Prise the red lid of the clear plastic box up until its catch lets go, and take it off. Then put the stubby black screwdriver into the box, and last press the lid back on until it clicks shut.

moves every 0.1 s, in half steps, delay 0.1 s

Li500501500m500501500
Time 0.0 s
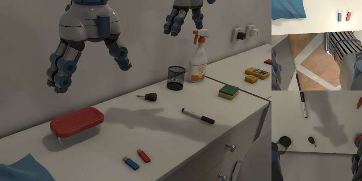C527 R542541443500600500423500436115t500428616i515570617m485570617e615472419 L483543351500600500577500564114t500572616i515429617m485429617e537458305

R495516497489512502500t500505500i500495500m500495500 L495510514500514500500t500496500i500504500m500504500
R485544494470530504500 L486528534500534500500t500492504i500507503m500507503
R476566495459542503500i500496500m500496500 L475546556500548500500t500499500i500502500m500502500
R470578494455546505500i500501500m500501500 L468558573500552500500t500494502i500505501m500505501
R471580489457546506500t500509503i500493502m500493502 L466562579500550500500t500483504i500514503m500514503
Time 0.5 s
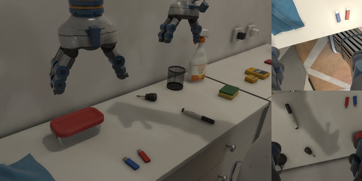C527 R538554441494596474409484462110t500433616i515566618m485566618e611482427 L478552362500600500593500537110t500567618i515435619m485435619e528463315

R472580488457544506500t500502500i500498500m500498500 L469564578500550500500t500499500i500500499m500500499
R472580488457544506500t500509502i500493502m500493502 L467564577502552501500t500491502i500507502m500507502
R474582489457544506500t500519502i500485502m500485502 L466564579502552501500t500509497i500493498m500493498
R473582490457546506500t500497499i500501499m500501499 L465564581502550501500t500508497i500494498m500494498
R472582488455546505500t500502500i500498500m500498500 L466564579502550501500t500508496
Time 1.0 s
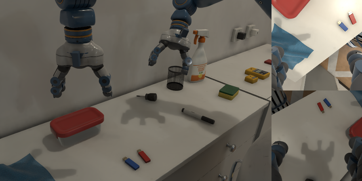C527 R530576438471578444404474513087t500446619i515556620m485556620e610502439 L468570385500600500599500489104t500564618i515437619m485437619e513479334

R472582488457544506500t500488497i500508497m500508497 L468564580502550501500i500496498m500496498
R472582488458544504500i500506498m500506498 L466564579500550500500
R474580489458546504500t500493498 L466564579500550500500
R472580488457546506500 L466562579502552501500t500501500
R476576488457544506500 L470554567500552503500
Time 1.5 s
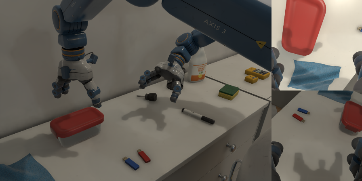C527 R522599435442550436421486560105t500436616i515563618m485563618e613528447 L459588407501600500582499443111t500568616i515434617m485434617e505506352

R481566489458544504500 L477542553500550503500
R487542491468534504500 L487526532502536501500
L495510511502516501500
hold
hold
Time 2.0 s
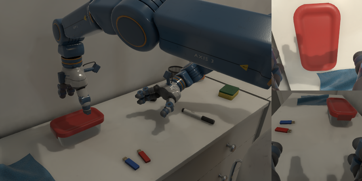C527 R519609434426534442438500579106t500435616i515563618m485563618e618543448 L455595414500600500564500423112t500568616i515433617m485433617e506520359

R500500500 L500498500
hold
L501504498
L502524497
L503542495
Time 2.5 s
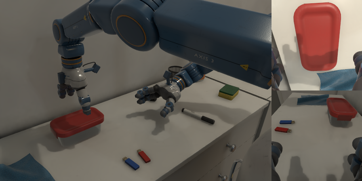C527 R519609434426534442438500578106t500435616i515563618m485563618e618543448 L456597414500600500565500424112t500568616i515433617m485433617e506521359

L503550495
L503548495t500497500i500504500m500504500
L502538497t500495500i500505500m500505500
L501532498i500505500m500505500
L500528500t500496500i500505500m500505500
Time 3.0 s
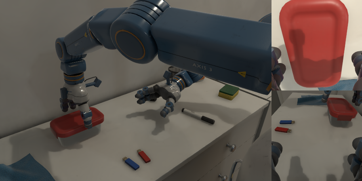C527 R519609434426534442438500578106t500435616i515563618m485563618e618543448 L456609413500600500565500424103t500564616i515438617m485438617e505527360

L500526500t500496500i500505500m500505500
L500514500t500496500i500505500m500505500
Lt500496500i500505500m500505500
Lt500496501i500504501m500504501
Lt500485501i500512501m500512501
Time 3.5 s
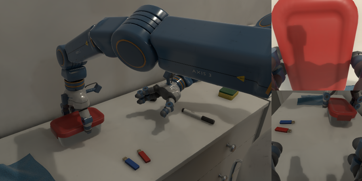C527 R519609434426534442438500578106t500435616i515563618m485563618e618543448 L456612413500600500565500424095t500560616i515443617m485443617e505530360

Lt500474501i500520501m500520501
Lt500472499i500522500m500522500
Lt500472498i500524499m500524499
Lm500525499
L506486499i500525499
L513464499
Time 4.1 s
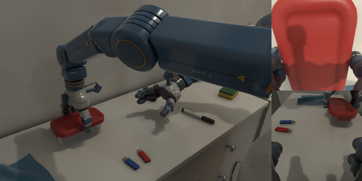C527 R519609434426534442438500578106t500435616i515563618m485563618e618543448 L457611413500600500565500424091t500557616i515443617m485443617e505529360

L539464501
L575482504e503424485
L598494503
L604498502
R497512493500502500500 L604500502
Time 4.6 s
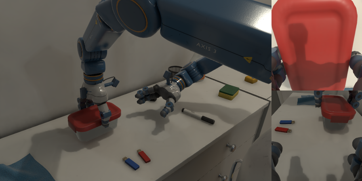C527 R519609434426534442438500578106t500435616i515563618m485563618e618543448 L476607414499600500565501424091t500557616i515443617m485443617e508510358

R489530485 L604500502
R482542477 L592504501
R475546473 L577512503
R474540472t500505500i500495500m500495500 L550520501
R474528474 L522526501
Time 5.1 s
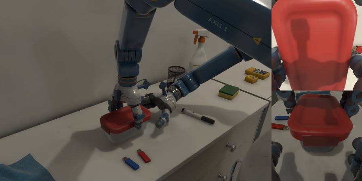C527 R514619428426534442438500579104t500436616i515563618m485563618e612552444 L498610415500600500565500424091t500557616i515443617m485443617e515501362

R475518477 L503522500
R473512476t500504500i500495500m500495500
R479508481t500504500i500495500m500495500
Rt500504500i500495500m500495500
Rt500504500i500495500m500495500
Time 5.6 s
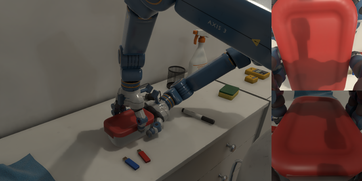C527 R508623423426534442438500579090t500443616i515556617m485555617e608556441 L499612415500600500565500424091t500557616i515443617m485443617e514503363

Rt500504500i500501500m500495500
Rt500504500i500501500m500495500
Rt500504500m500495500
Rt500504500m500495500
Rt500504500m500495500
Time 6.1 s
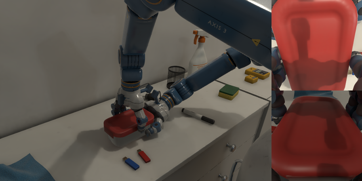C527 R508623423426534442438500579082t500448616i515556617m485549617e608556441 L499612415500600500565500424091t500557616i515443617m485443617e514503363

Rt500504500m500495500
Rt500505500m500499500
hold
Rt500502500i500497500m500497500
Rt500512499i500489501m500489499
Rt500521496i500480500m500481497
Rt500525493i500479499m500478496
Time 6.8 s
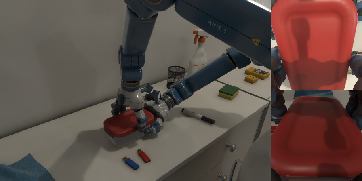C527 R508623423426534442438500579074t500453616i515552618m485546617e608556441 L499612415500600500565500424091t500557616i515443617m485443617e514503363

Rt500525493m500478496
Rt500527491i501482498m500476494
Rt500527492 L501496498
L501488498
L500482500
L500478500
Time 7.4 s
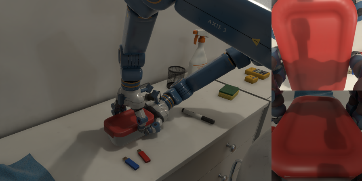C527 R508622423426534442438501579070t500454616i515548617m486545617e608556441 L499611415500600500565500424091t500557616i515443618m485443617e515502362

L500476500
L501480498
L501482498
L500482500
L500486500
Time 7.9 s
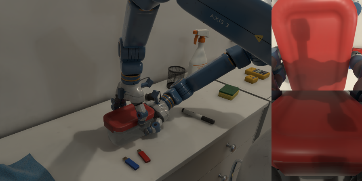C527 R508623423426534442438500579070t500454616i515548617m485546617e608556441 L499606415500600500565500424091t500557616i515443617m485443617e515498361

hold
hold
hold
Rt500517497i501490500m500484498 L484488481
Rt500503500i500498500m500497500 L467478460
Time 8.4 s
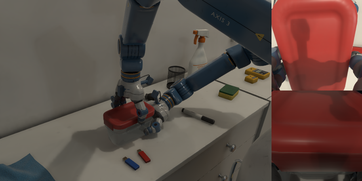C527 R508623423426534442438500579070t500454616i515548617m485546617e608556441 L497604414500600500565500424091t500557616i515443617m485443617e515497359

Rt500499500i500501500m500501500 L456480434
Rt500499500i500501500m500501500 L451486417
Rt500498500i500502500m500501500 L449488410
Rt500498500i500502500m500502500 L451488409
R503498502t500492500i500507500m500507500 L453488408
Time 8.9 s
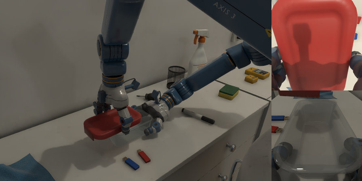C527 R508623423426534442438500579076t500451616i515551617m485548617e608556441 L484600392500600500565500424091t500557616i515443617m485443617e509490344

R510498507t500485500i500512500m500514500 L451490407
R523492519 L451490409
R537482531t500492500i501506500m500508500 L455490414e485492435
R547476538 L464490430
R548472539504498498500 L474494447
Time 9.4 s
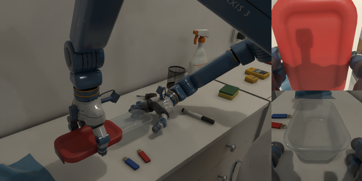C527 R515619429426534442439500579102t500437616i515562618m485561618e614552445 L472597369500600500565500424091t500557616i515443617m485443617e505487327

R537454541521490488500 L486496471
R523438543541484477500
R507434552548480473500t500504501i500497501m500497501
R501440564550478471500t500501500i500499500m500499500
R497448574550480471500t500506501i500495501m500495501 L500500500
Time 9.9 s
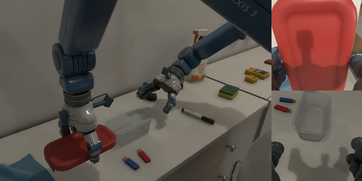C527 R521605443444566450427488567099t500439617i515561618m485561618e609523444 L470597365500600500565500424091t500557616i515443617m485443617e505486324

R498456579550480471500t500500499i500499499m500499499
R503476583550480471500t500505499i500494499m500494499
R506496585551480473500t500510499i500490499m500490499
R507518583551480473500t500511500i500489500m500489500
R509534577550480471500t500503500i500497500m500497500
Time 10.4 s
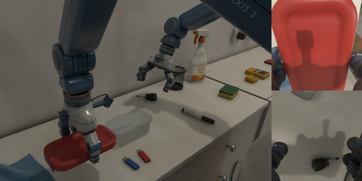C527 R522600466471594481412482544081t500448616i515551617m485551617e593515434 L470597365500600500565500424091t500557616i515443617m485443617e505486325

R510536566550480471500t500513499i500489500m500489500
R507528549548482473500t500504500i500496500m500496500
R503516527532488483500t500507500i500494500m500494500
Rt500499500i500499500m500499500
Rt500499500
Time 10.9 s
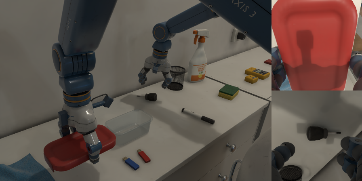C527 R523606477490599510405487527066t500455616i515544617m485544617e584519428 L470597365500600500565500424091t500557616i515443617m485443617e505486325

hold
hold
hold
hold
R501500498
hold
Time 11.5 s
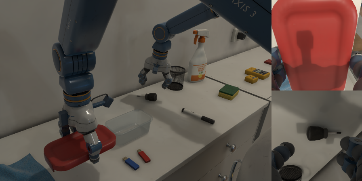C527 R523606477490599510405488527068t500454616i515544617m485544617e584519428 L470597365500600500565500424091t500557616i515443617m485443617e505486325

hold
R498522499500502500500
R496544502500504500500
R498548503498504499500
R498538503498504499500
R498534503
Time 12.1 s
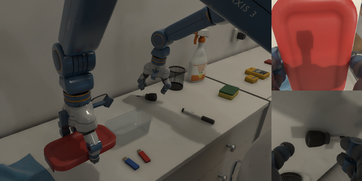C527 R523615477491599509405488530068t500454616i515544617m485544617e582529428 L470597365500600500565500424091t500557616i515443617m485443617e505486325

R498532503t500503500i500497500m500497500
R496530502t500505500i500495500m500495500
R497528500t500505500m500495500
R500518500t500505500i500495500m500495500
Rt500505500i500495500m500495500
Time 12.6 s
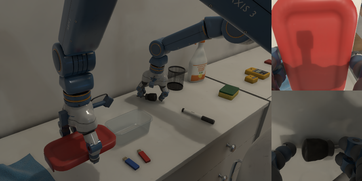C527 R522623478491599509405489530060t500458616i515541617m485541617e581539427 L470597365500600500565500424091t500557616i515443617m485443617e505486325

Rt500505500i500495500m500495500
Rt500505500i500495500m500495500
Rt500505500i500495500m500495500
Rt500505500i500495500m500495500
Rt500503500i500495500m500495500
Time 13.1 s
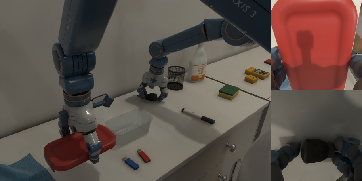C527 R522623478491599509405489530048t500464616i515534618m485534618e581539427 L470597365500600500565500424091t500557616i515443617m485443617e505486325

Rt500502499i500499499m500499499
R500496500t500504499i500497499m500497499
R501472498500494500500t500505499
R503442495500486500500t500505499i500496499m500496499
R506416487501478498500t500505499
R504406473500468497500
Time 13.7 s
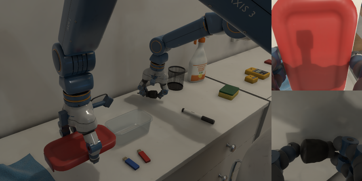C527 R523615477491599508403489523047t500464616i515534617m485534617e583526428 L470597365500600500565500424091t500557616i515443617m485443617e505486325

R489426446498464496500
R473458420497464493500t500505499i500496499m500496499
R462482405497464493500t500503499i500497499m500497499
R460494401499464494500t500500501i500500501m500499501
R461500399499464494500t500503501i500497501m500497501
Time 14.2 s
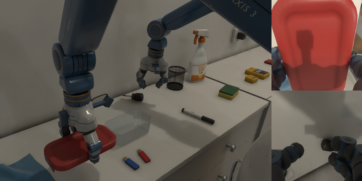C527 R517601458493600504401493490037t500470615i516529616m485530616e580511421 L470597365500600500565500424091t500557616i515443617m485443617e505487325

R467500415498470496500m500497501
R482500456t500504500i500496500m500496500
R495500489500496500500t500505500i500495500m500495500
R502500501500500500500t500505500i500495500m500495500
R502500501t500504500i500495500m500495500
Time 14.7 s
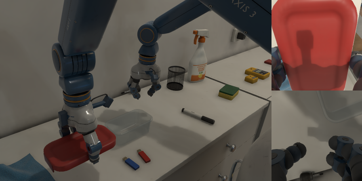C527 R511601444495600503404496473029t500474616i516526617m485525617e577510417 L470597365500600500565500424091t500557616i515443617m485443617e505486325

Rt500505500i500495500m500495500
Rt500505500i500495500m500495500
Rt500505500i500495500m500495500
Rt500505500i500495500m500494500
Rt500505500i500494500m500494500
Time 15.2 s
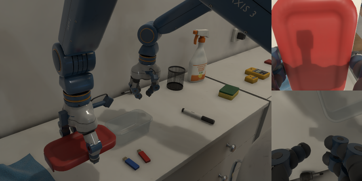C527 R511601444495600503404496473016t500480616i516519618m485519618e577510417 L470597365500600500565500424091t500557616i515443617m485443617e505486325

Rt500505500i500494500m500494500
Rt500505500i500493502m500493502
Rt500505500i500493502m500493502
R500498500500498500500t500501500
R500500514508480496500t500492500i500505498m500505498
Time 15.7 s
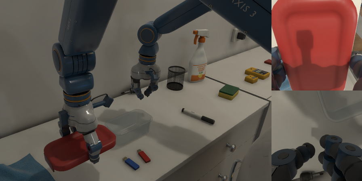C527 R511601444495600503404496473003t500487616i516513621m485512621e577510417 L470597365500600500565500424091t500557616i515443617m485443617e505486325

R500504534517458493500t500485500i500510496m500510496
R500506544521446491500i500516498m500514497
R501508547521442491500i500515500m500514499
R501508547521442491500i500509500
R500506549521442491500
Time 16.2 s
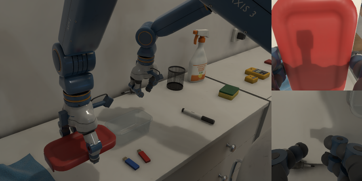C527 R511603455498598517424510435027t500473616i516524618m485522617e575515417 L470597365500600500565500424091t500557616i515443617m485443617e505486325

R501506547523442489500
R499506546523444489500
R499506546521444491500
R499506546521442491500
R501506547521442491500
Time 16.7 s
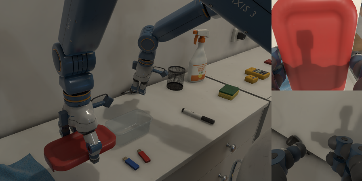C527 R511605468493593535470531410031t500472616i516526618m485526618e576518419 L470597365500600500565500424091t500557616i515443617m485443617e505486325

R501506547521444491500
R501506547521444491500
R502506546521442491500
R502506546521442491500
R500506544521446491500
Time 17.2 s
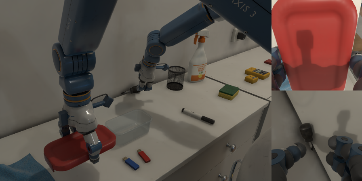C527 R511607481479587545524550416031t500472616i516526618m485526618e580520424 L470597365500600500565500424091t500557616i515443617m485443617e505486325

R499504529515464493500
R500500510
R500498500502498501500
R501498498
R501498498500500500500
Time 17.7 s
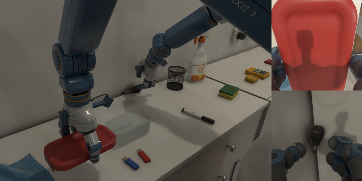C527 R511608486472583548543555429031t500472616i516526618m485526618e582521426 L470597365500600500565500424091t500557616i515443617m485443617e505486325

hold
hold
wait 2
R502500501
R502498501
hold
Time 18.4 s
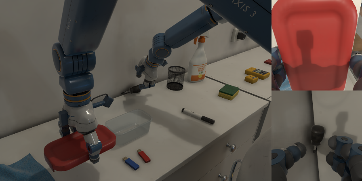C527 R511608486472583547543555428031t500472616i516526618m485526618e582521426 L470597365500600500565500424091t500557616i515443617m485443617e505486325

hold
hold
R495520511
R487538522
R487542522
R489532519
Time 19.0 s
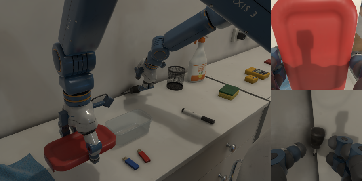C527 R509613489472584547543555428031t500472616i516526618m485526618e581532427 L470597365500600500565500424091t500557616i515443617m485443617e505486325

R491524513
R492520511
R492520511
R495518511
R499510504
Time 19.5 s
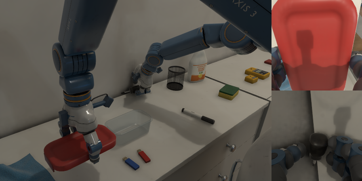C527 R507620493472584547543555428031t500473616i516526618m485526618e580548423 L470597365500600500565500424091t500557616i515443617m485443617e505486325

Rt500503500i500496500m500496500
R500502503t500505500i500494500m500494500
Rt500505500
R502502501t500505500i500498499m500494499
Rt500499500m500494499
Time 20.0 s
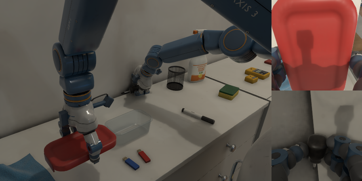C527 R506620493471583548542556429023t500477616i516523618m485522618e580549423 L470597365500600500565500424091t500557616i515443617m485443617e505486325

Rt500502499i499496499m500497499
Rt500505497i499494498m500497498
hold
Rm501497498
hold
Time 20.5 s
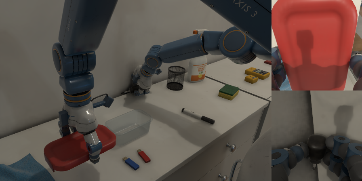C527 R506621493471583548542556429022t500477616i516522618m484521618e580550423 L470597365500600500565500424091t500557616i515443617m485443617e505486325

hold
R503500495
R505500489
R509498484
R508498481
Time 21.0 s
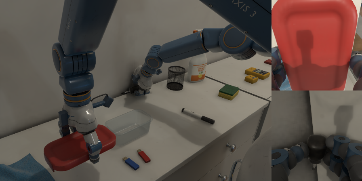C527 R507620492472583548543556429022t500477615i516522618m485521617e580543425 L470597365500600500565500424091t500557616i515443617m485443617e505486325

R509500477
R510500475
R513500475t500501500
R514500473
R515502469
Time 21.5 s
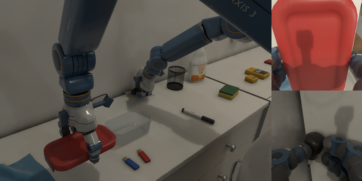C527 R510620486472583548543556429015t500480614i515518616m485518616e580531425 L470597365500600500565500424091t500557616i515443617m485443617e505486325

R515502464
R518504457t500502499
R522506452
R523502450
R521496449t500501500
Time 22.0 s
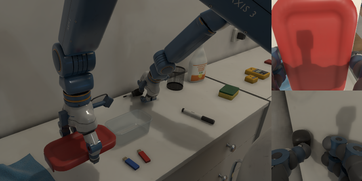C527 R514621475472583548543555429015t500480614i515518616m485518616e574519417 L470597365500600500565500424091t500557616i515443617m485443617e505487325

R521498449t500502501i500498501m500498501
R521500453
R518500461t500502501i500497501m500497501
R515500469t500503501i500496500m500496500
R513500475t500504501i500494503m500495502
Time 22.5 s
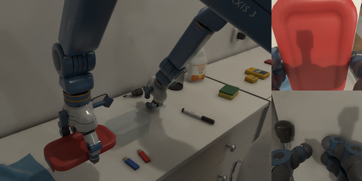C527 R520620463472583547543555428011t500482615i515516617m485516617e564515397 L470597365500600500565500424091t500557616i515443617m485443617e505486325

R508500486t500504500i500494503m500494503
Rt500505500i500492501m500493502
Rt500505500i500492498m500492499
R500496500498504503500t500496500i500499498m500498498
R499484502493518510500t500489500i500512498m500507496
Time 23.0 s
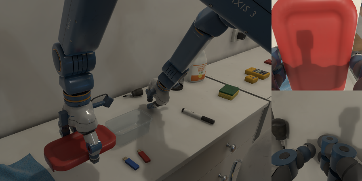C527 R521621461472583547542555428000t500488616i515508620m485510620e563515393 L470597365500600500565500424091t500557616i515443617m485443617e505486325

R498476503490532515500t500483500i500519499m500518499
R498474503487538518500t500481500i500522500m500524499
R497474505486538520500t500481500i500520500m500524500
R495474507486538520500t500483499i500521499m500522499
R495476511486538520500
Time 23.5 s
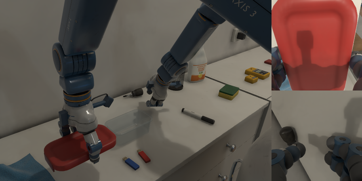C527 R520614462473584547509550414041t500466616i515529618m485530618e569507402 L470597365500600500565500424091t500557616i515443617m485443617e505486325

R492480514487538518500
R492482519487538518500
R489486519486538520500t500498500
R488492521486536520500
R488496524487536518500
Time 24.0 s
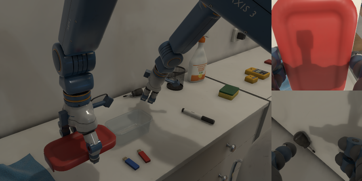C527 R517610466475586545469537413062t500457615i515541617m485542617e573507410 L470597365500600500565500424091t500557616i515443617m485443617e505486325

R488498524487538518500
R488500524486538520500
R488500524486536520500
R489500522487536518500
R489500522487538518500
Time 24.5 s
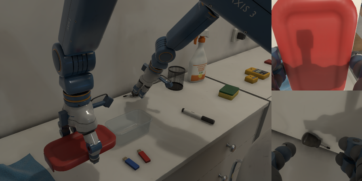C527 R514610473475587543435518426063t500457616i515542617m485542617e576512416 L470597365500600500565500424091t500557616i515443617m485443617e505486325

R488498524487538518500
R488498524486536520500
R487500522486536520500
R491500520488532516500
R496498509494518508500
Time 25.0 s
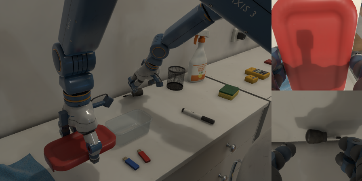C527 R510610479475588540412496454063t500457616i515542617m485542617e577519420 L470597365500600500565500424091t500557616i515443617m485443617e505486325

R499498502
R500498500
hold
R499506502
R495524511
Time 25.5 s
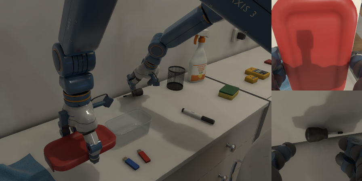C527 R510610480475588540410494458063t500457616i515542617m485542617e577521420 L470597365500600500565500424091t500557616i515443617m485443617e505486325

R492538519
R492538519
R491532516
R492526511
R493522510
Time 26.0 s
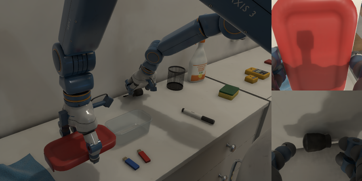C527 R508619485475588540410494458063t500456616i515542617m485542617e577537422 L470597365500600500565500424091t500557616i515443617m485443617e505486325

R495522511
R497520508
R498510503
hold
hold
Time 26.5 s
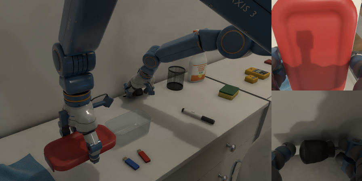C527 R507623487475588540410493458063t500456616i515542617m485542617e577547421 L470597365500600500565500424091t500557616i515443617m485443617e505486325

Rt500504500i500496500m500496500
Rt500505500i500495500m500495500
hold
Rt500505500i501495500m500495500
Rt500505500m500495500
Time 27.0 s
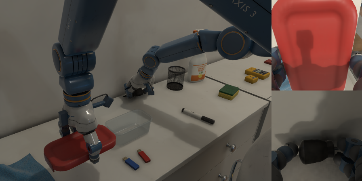C527 R506623487475588540410493458055t500461616i514539617m485538617e577547421 L470597365500600500565500424091t500557616i515443617m485443617e505486325

Rt500505500i501495500m500495500
Rt500500501m500495500
Rt500498500i501496500m500498500
Ri501495500m500501500
R503502500
Ri501495500
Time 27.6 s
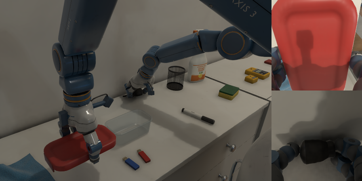C527 R506623487475588540410493458050t500462616i514535617m485534617e577547421 L470597365500600500565500424091t500557616i515443617m485443617e505486325

hold
Ri501495500
Rt500502500i502499500m500498500
Rt500505499i502497499m500496499
hold
Rt500505499i502496499m500496499
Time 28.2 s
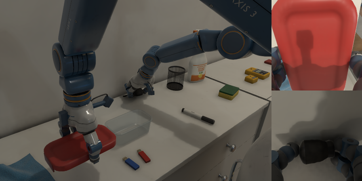C527 R506623487475588540410493458048t500464615i514535617m485533617e577547421 L470597365500600500565500424091t500557616i515443617m485443617e505486325

Ri501495499
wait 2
R504492498
R505482496
R505474489497498498500
R508472479493496495500
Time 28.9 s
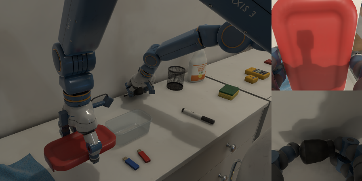C527 R507620486475589539410494457047t500464615i515534617m485532617e577540422 L470597365500600500565500424091t500557616i515443617m485443617e505486325

R513466468491494491500
R516460457490492490500
R516458450489492492500
R513460443489492492500i498495499
R507464434490492490500
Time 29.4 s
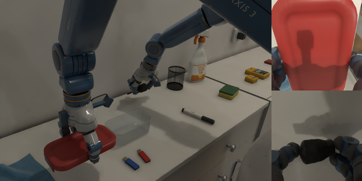C527 R511610474480594529412496452047t500464615i515534617m485532617e578520422 L470597365500600500565500424091t500557616i515443617m485443617e505486325

R500468424490492490500
R497470417490494490500
R495472413489494492500
R491476413490492493500
R488480413491492491500
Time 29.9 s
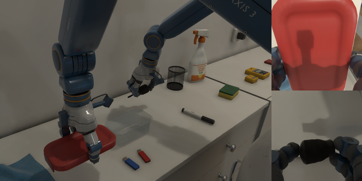C527 R510603451486597519416498446047t500464615i515534617m485532617e576507415 L470597365500600500565500424091t500557616i515443617m485443617e505486325

R482484414490492490500
R479490412489492492500t500504499i498495499m502498500
R475494414489492492500
R471498416490492490500
R473500424490492490500
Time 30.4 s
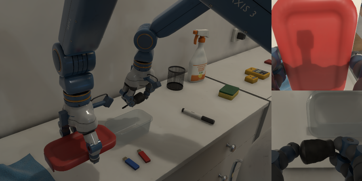C527 R504600428493599509420500440047t500464615i515534617m485532617e571506407 L470597365500600500565500424091t500557616i515443617m485443617e505486325

R474500433489492492500
R481498450489494492500
R488498465490494493500
R494500481i497495498
R497500493498498499500
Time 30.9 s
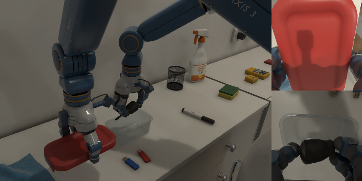C527 R499600415499600500424500435047t500464615i515534617m485532617e567512403 L470597365500600500565500424091t500557616i515443617m485443617e505486325

hold
hold
R502498501
hold
R502498501
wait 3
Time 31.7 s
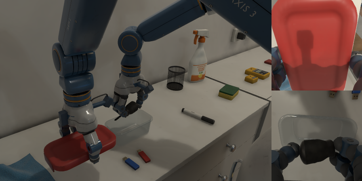C527 R499600416500600500424500435047t500464615i514534617m485532617e567512403 L470597365500600500565500424091t500557616i515443617m485443617e505486325

R500522500498500503500
R499548502495502507500
R500560500
R500556500499500502500
R500552500
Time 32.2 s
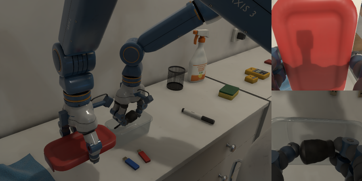C527 R499612416497600498424496435047t500464615i514534617m485532617e566519404 L470597365500600500565500424091t500557616i515443617m485443617e505486325

R500546500
R501538498
R501528498t500503499i498496499
R500512500t500501500i499499500m500499500
Rt500499500i500501500m500501500
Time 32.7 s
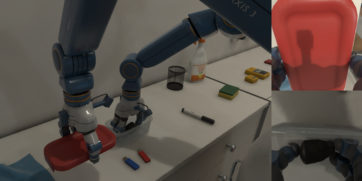C527 R499622416497600498424496435047t500463615i514534617m485532617e565527404 L470597365500600500565500424091t500557616i515443617m485443617e505486325

Rt500499500m500502500
Rt500498500i500502500m500503500
Rt500498500i500502500
hold
hold
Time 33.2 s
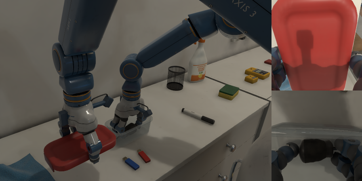C527 R499621416497600498424496435052t500461616i514536617m485535617e565527404 L470597365500600500565500424091t500557616i515443617m485443617e505486325

Ri500501500m500503500
hold
Ri501501500
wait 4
R501500498 Li499524499m499525499
hold
hold
hold
R500474500
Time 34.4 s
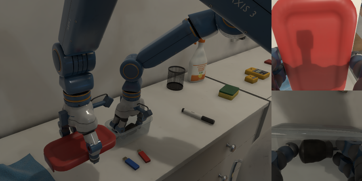C527 R499621416497600498424496435054t500461616i515537617m485538617e565527404 L470597365500600500565500424091t500557616i514443617m484443617e505486325

R500446500
R500426497
R504420498 L503500502
R512414504 L514502525497500500500
R525418510t500497500i500503500m500503500 L529504550496500499500
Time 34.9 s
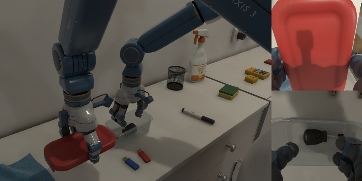C527 R499605416497600498424496435054t500461616i515537617m485538617e569511405 L470597366500600500565500424091t500557616i514443617m484443617e505487327

R554442521t500492500i500509500m500509500 L540506572494500501500
R581466531t500486500i500514500m500514500 L548510585494500501500
R595478535t500483500i500518500m500517500 L551510590493500500500
R595480535t500481500i500519500m500519500 L552510593
R595480535t500484500i500516500m500516500 L552510593496500499500
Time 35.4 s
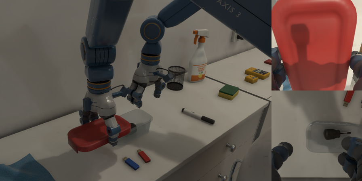C527 R518592423497600498424496435083t500446616i515552618m485552618e583491412 L482600388500600494565495424091t500557616i514443617m484443617e509491345

R593478534m500511499 L553508591496500499500
R592478533 L551508590494500501500
R587480532 L549510586494500501500
R572484526 L540508572496500499500
R552490520 L529506552496500499500
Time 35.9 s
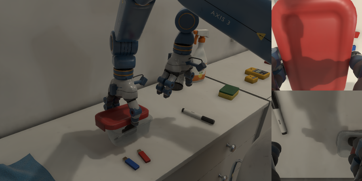C527 R542587432497600498424496435109t500433616i515565618m485565617e600479418 L496602412500599489565491424091t500557616i514443617m484443617e516500363

R527494510 L516502526
hold
L500498500
hold
L500502500i501524499m501525499
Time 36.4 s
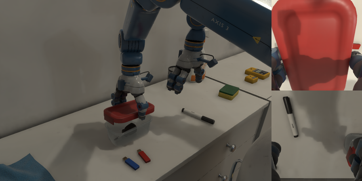C527 R547586434497600498424496435110t500433616i515565618m485565617e603478419 L499603418500599487565490424091t500557616i514443617m484443617e518502366

L500510500
L498518499
L500520497
L500516497
L496508495
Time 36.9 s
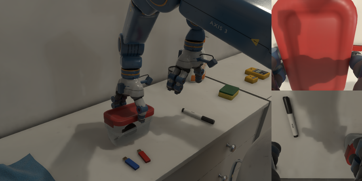C527 R547586434497600498424496435110t500433616i515565618m485565617e603478418 L499607418501599487565490424091t500557616i515443617m485443617e517505367

L493502493
L490500490
L490500490
L495502494503500495500
L497506498506498492500
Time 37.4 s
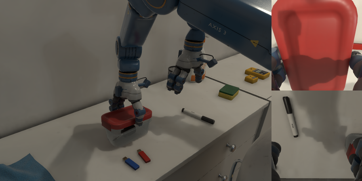C527 R547586434497600498424496435110t500433616i515565618m485565617e603478418 L497608416501599488565490424091t500557616i515443617m485443617e516505365

L498510499506498492500
L501510498505500493500e483512486
L505506496
L509502491501500498500
L510500490
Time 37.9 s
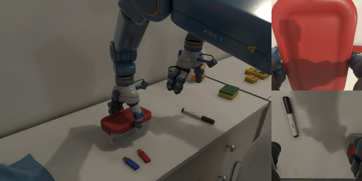C527 R547586434497600498424496435110t500433616i515565618m485565617e603478418 L497610415507599491564489424091t500557616i515443617m485443617e512507363

L507500490502500501500
L505502493505500503500
L502504497510500507500
L501506498510500510500
L501504498509500509500
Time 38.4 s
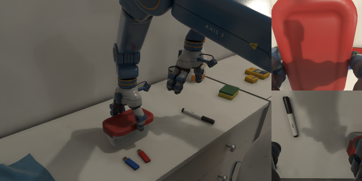C527 R547586434497600498424496435110t500433616i515565618m485565617e603478418 L498611413503600496565495424091t500557616i515443617m485443617e513503361

L501502498507500505500
hold
hold
L502504501
L502510501
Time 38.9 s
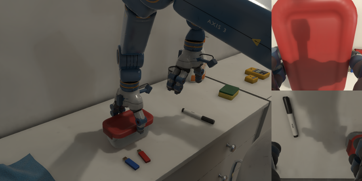C527 R547586434497600498424496435110t500433616i515565618m485565617e603478418 L498612413500600500565500424091t500557616i515443617m485443617e513502361

L500514500
L501518498
L501524498
L501528498
L501532498
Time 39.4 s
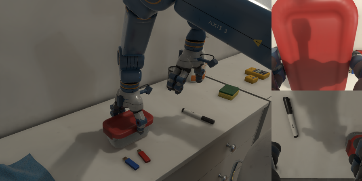C527 R548586434497600498424496435110t500433616i515565618m485565617e603478418 L498613414499600501565501424091t500557616i515444617m485443617e513503362

L501536498
hold
L501532498
L501520498
L501506498
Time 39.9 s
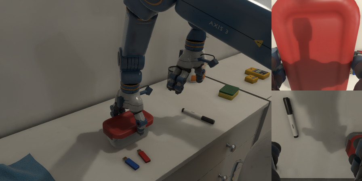C527 R548586434497600498424496435110t500433616i515565618m485565617e603478419 L498613414499600502565502424091t500558615i515444617m484444617e514503362

L501494498
L501484498
L501484498
L501490498
hold
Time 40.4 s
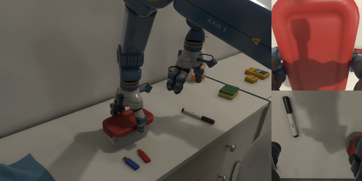C527 R547586434497600498424496435110t500433616i515565618m485565617e603478418 L498611413500600500565500424091t500557616i515444617m485444617e514501361

hold
L484486498
L464476499
L437480499
L415492499
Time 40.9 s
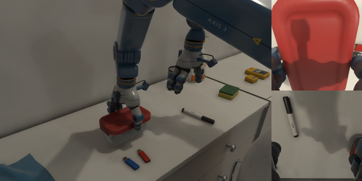C527 R547586434497600498424496435110t500433616i515565618m485565617e603478418 L493608414500600500565500424091t500557616i515444617m485444617e511502359

L405498499
L405500499
L404498498
L405500499
L421508501
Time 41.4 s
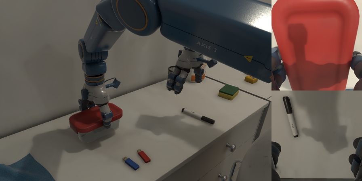C527 R547586434497600498424496435110t500433616i515565618m485565617e603478418 L466607413501600500565500424091t500557616i515444617m485444617e505519358

L441516500
L467520501
L490524500t500479500i499518500m499518500
L500514500t500493501i500506501m500506501
Lt500501500i500499500m500499500
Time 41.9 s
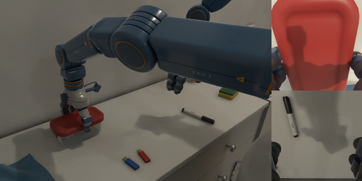C527 R547586434497600498424496435110t500433616i515565618m485565617e603478418 L456613413500600500565500424091t500557616i515444617m485443617e505531360

Lt500501500
Lt500502500i500499500m500499500
Li500498500m500498500
Lt500505500i500495500m500495500
Lt500509500i500491500m500491500
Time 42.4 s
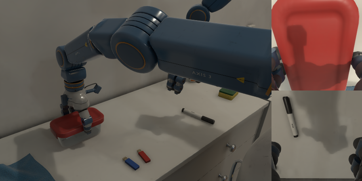C527 R547586434497600498424496435110t500433616i515565618m485565617e603478418 L456613413500600500565500424098t500561615i515441617m485441617e505531360

Li500493500m500493500
Lt500504500
hold
hold
Lt500499500m500501500
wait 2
L500474500t500502500i500498500m500498500
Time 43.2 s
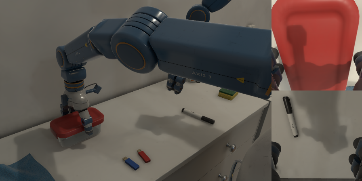C527 R547586434497600498424496435110t500433616i515565618m485565617e603478418 L456613413500600500565500424112t500568615i515433617m485434617e505531360

L501444498
L507422493
L518412486t500500501
L530412475
L539420466
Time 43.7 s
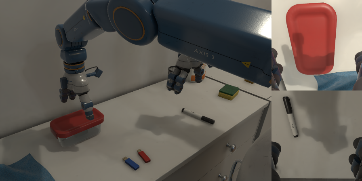C527 R547586434497600498424496435110t500433616i515565618m485565617e603478418 L459593410500600500565501424114t500570616i515431617m485431617e505510354

L536438467e506422457
L527456475
L515478486
hold
hold
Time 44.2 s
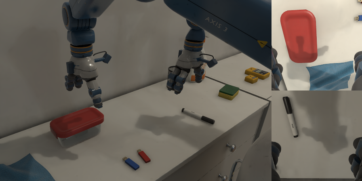C527 R547586434497600498424496435110t500433616i515565618m485565617e603478419 L465583405500600500565500424114t500570616i515431617m485431617e506497347

hold
hold
hold
hold
hold
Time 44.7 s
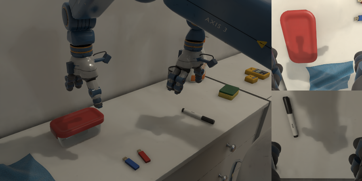C527 R547586434497600498424496435110t500433616i515565618m485565617e603478419 L465583405500600500565500424114t500570616i515431617m485431617e506497347

hold
hold
hold
hold
hold
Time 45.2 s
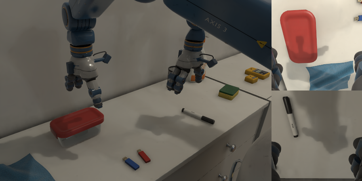C527 R547586434497600498424496435110t500433616i515565618m485565617e603478419 L465583405500600500565500424114t500570616i515431617m485431617e506498347

done
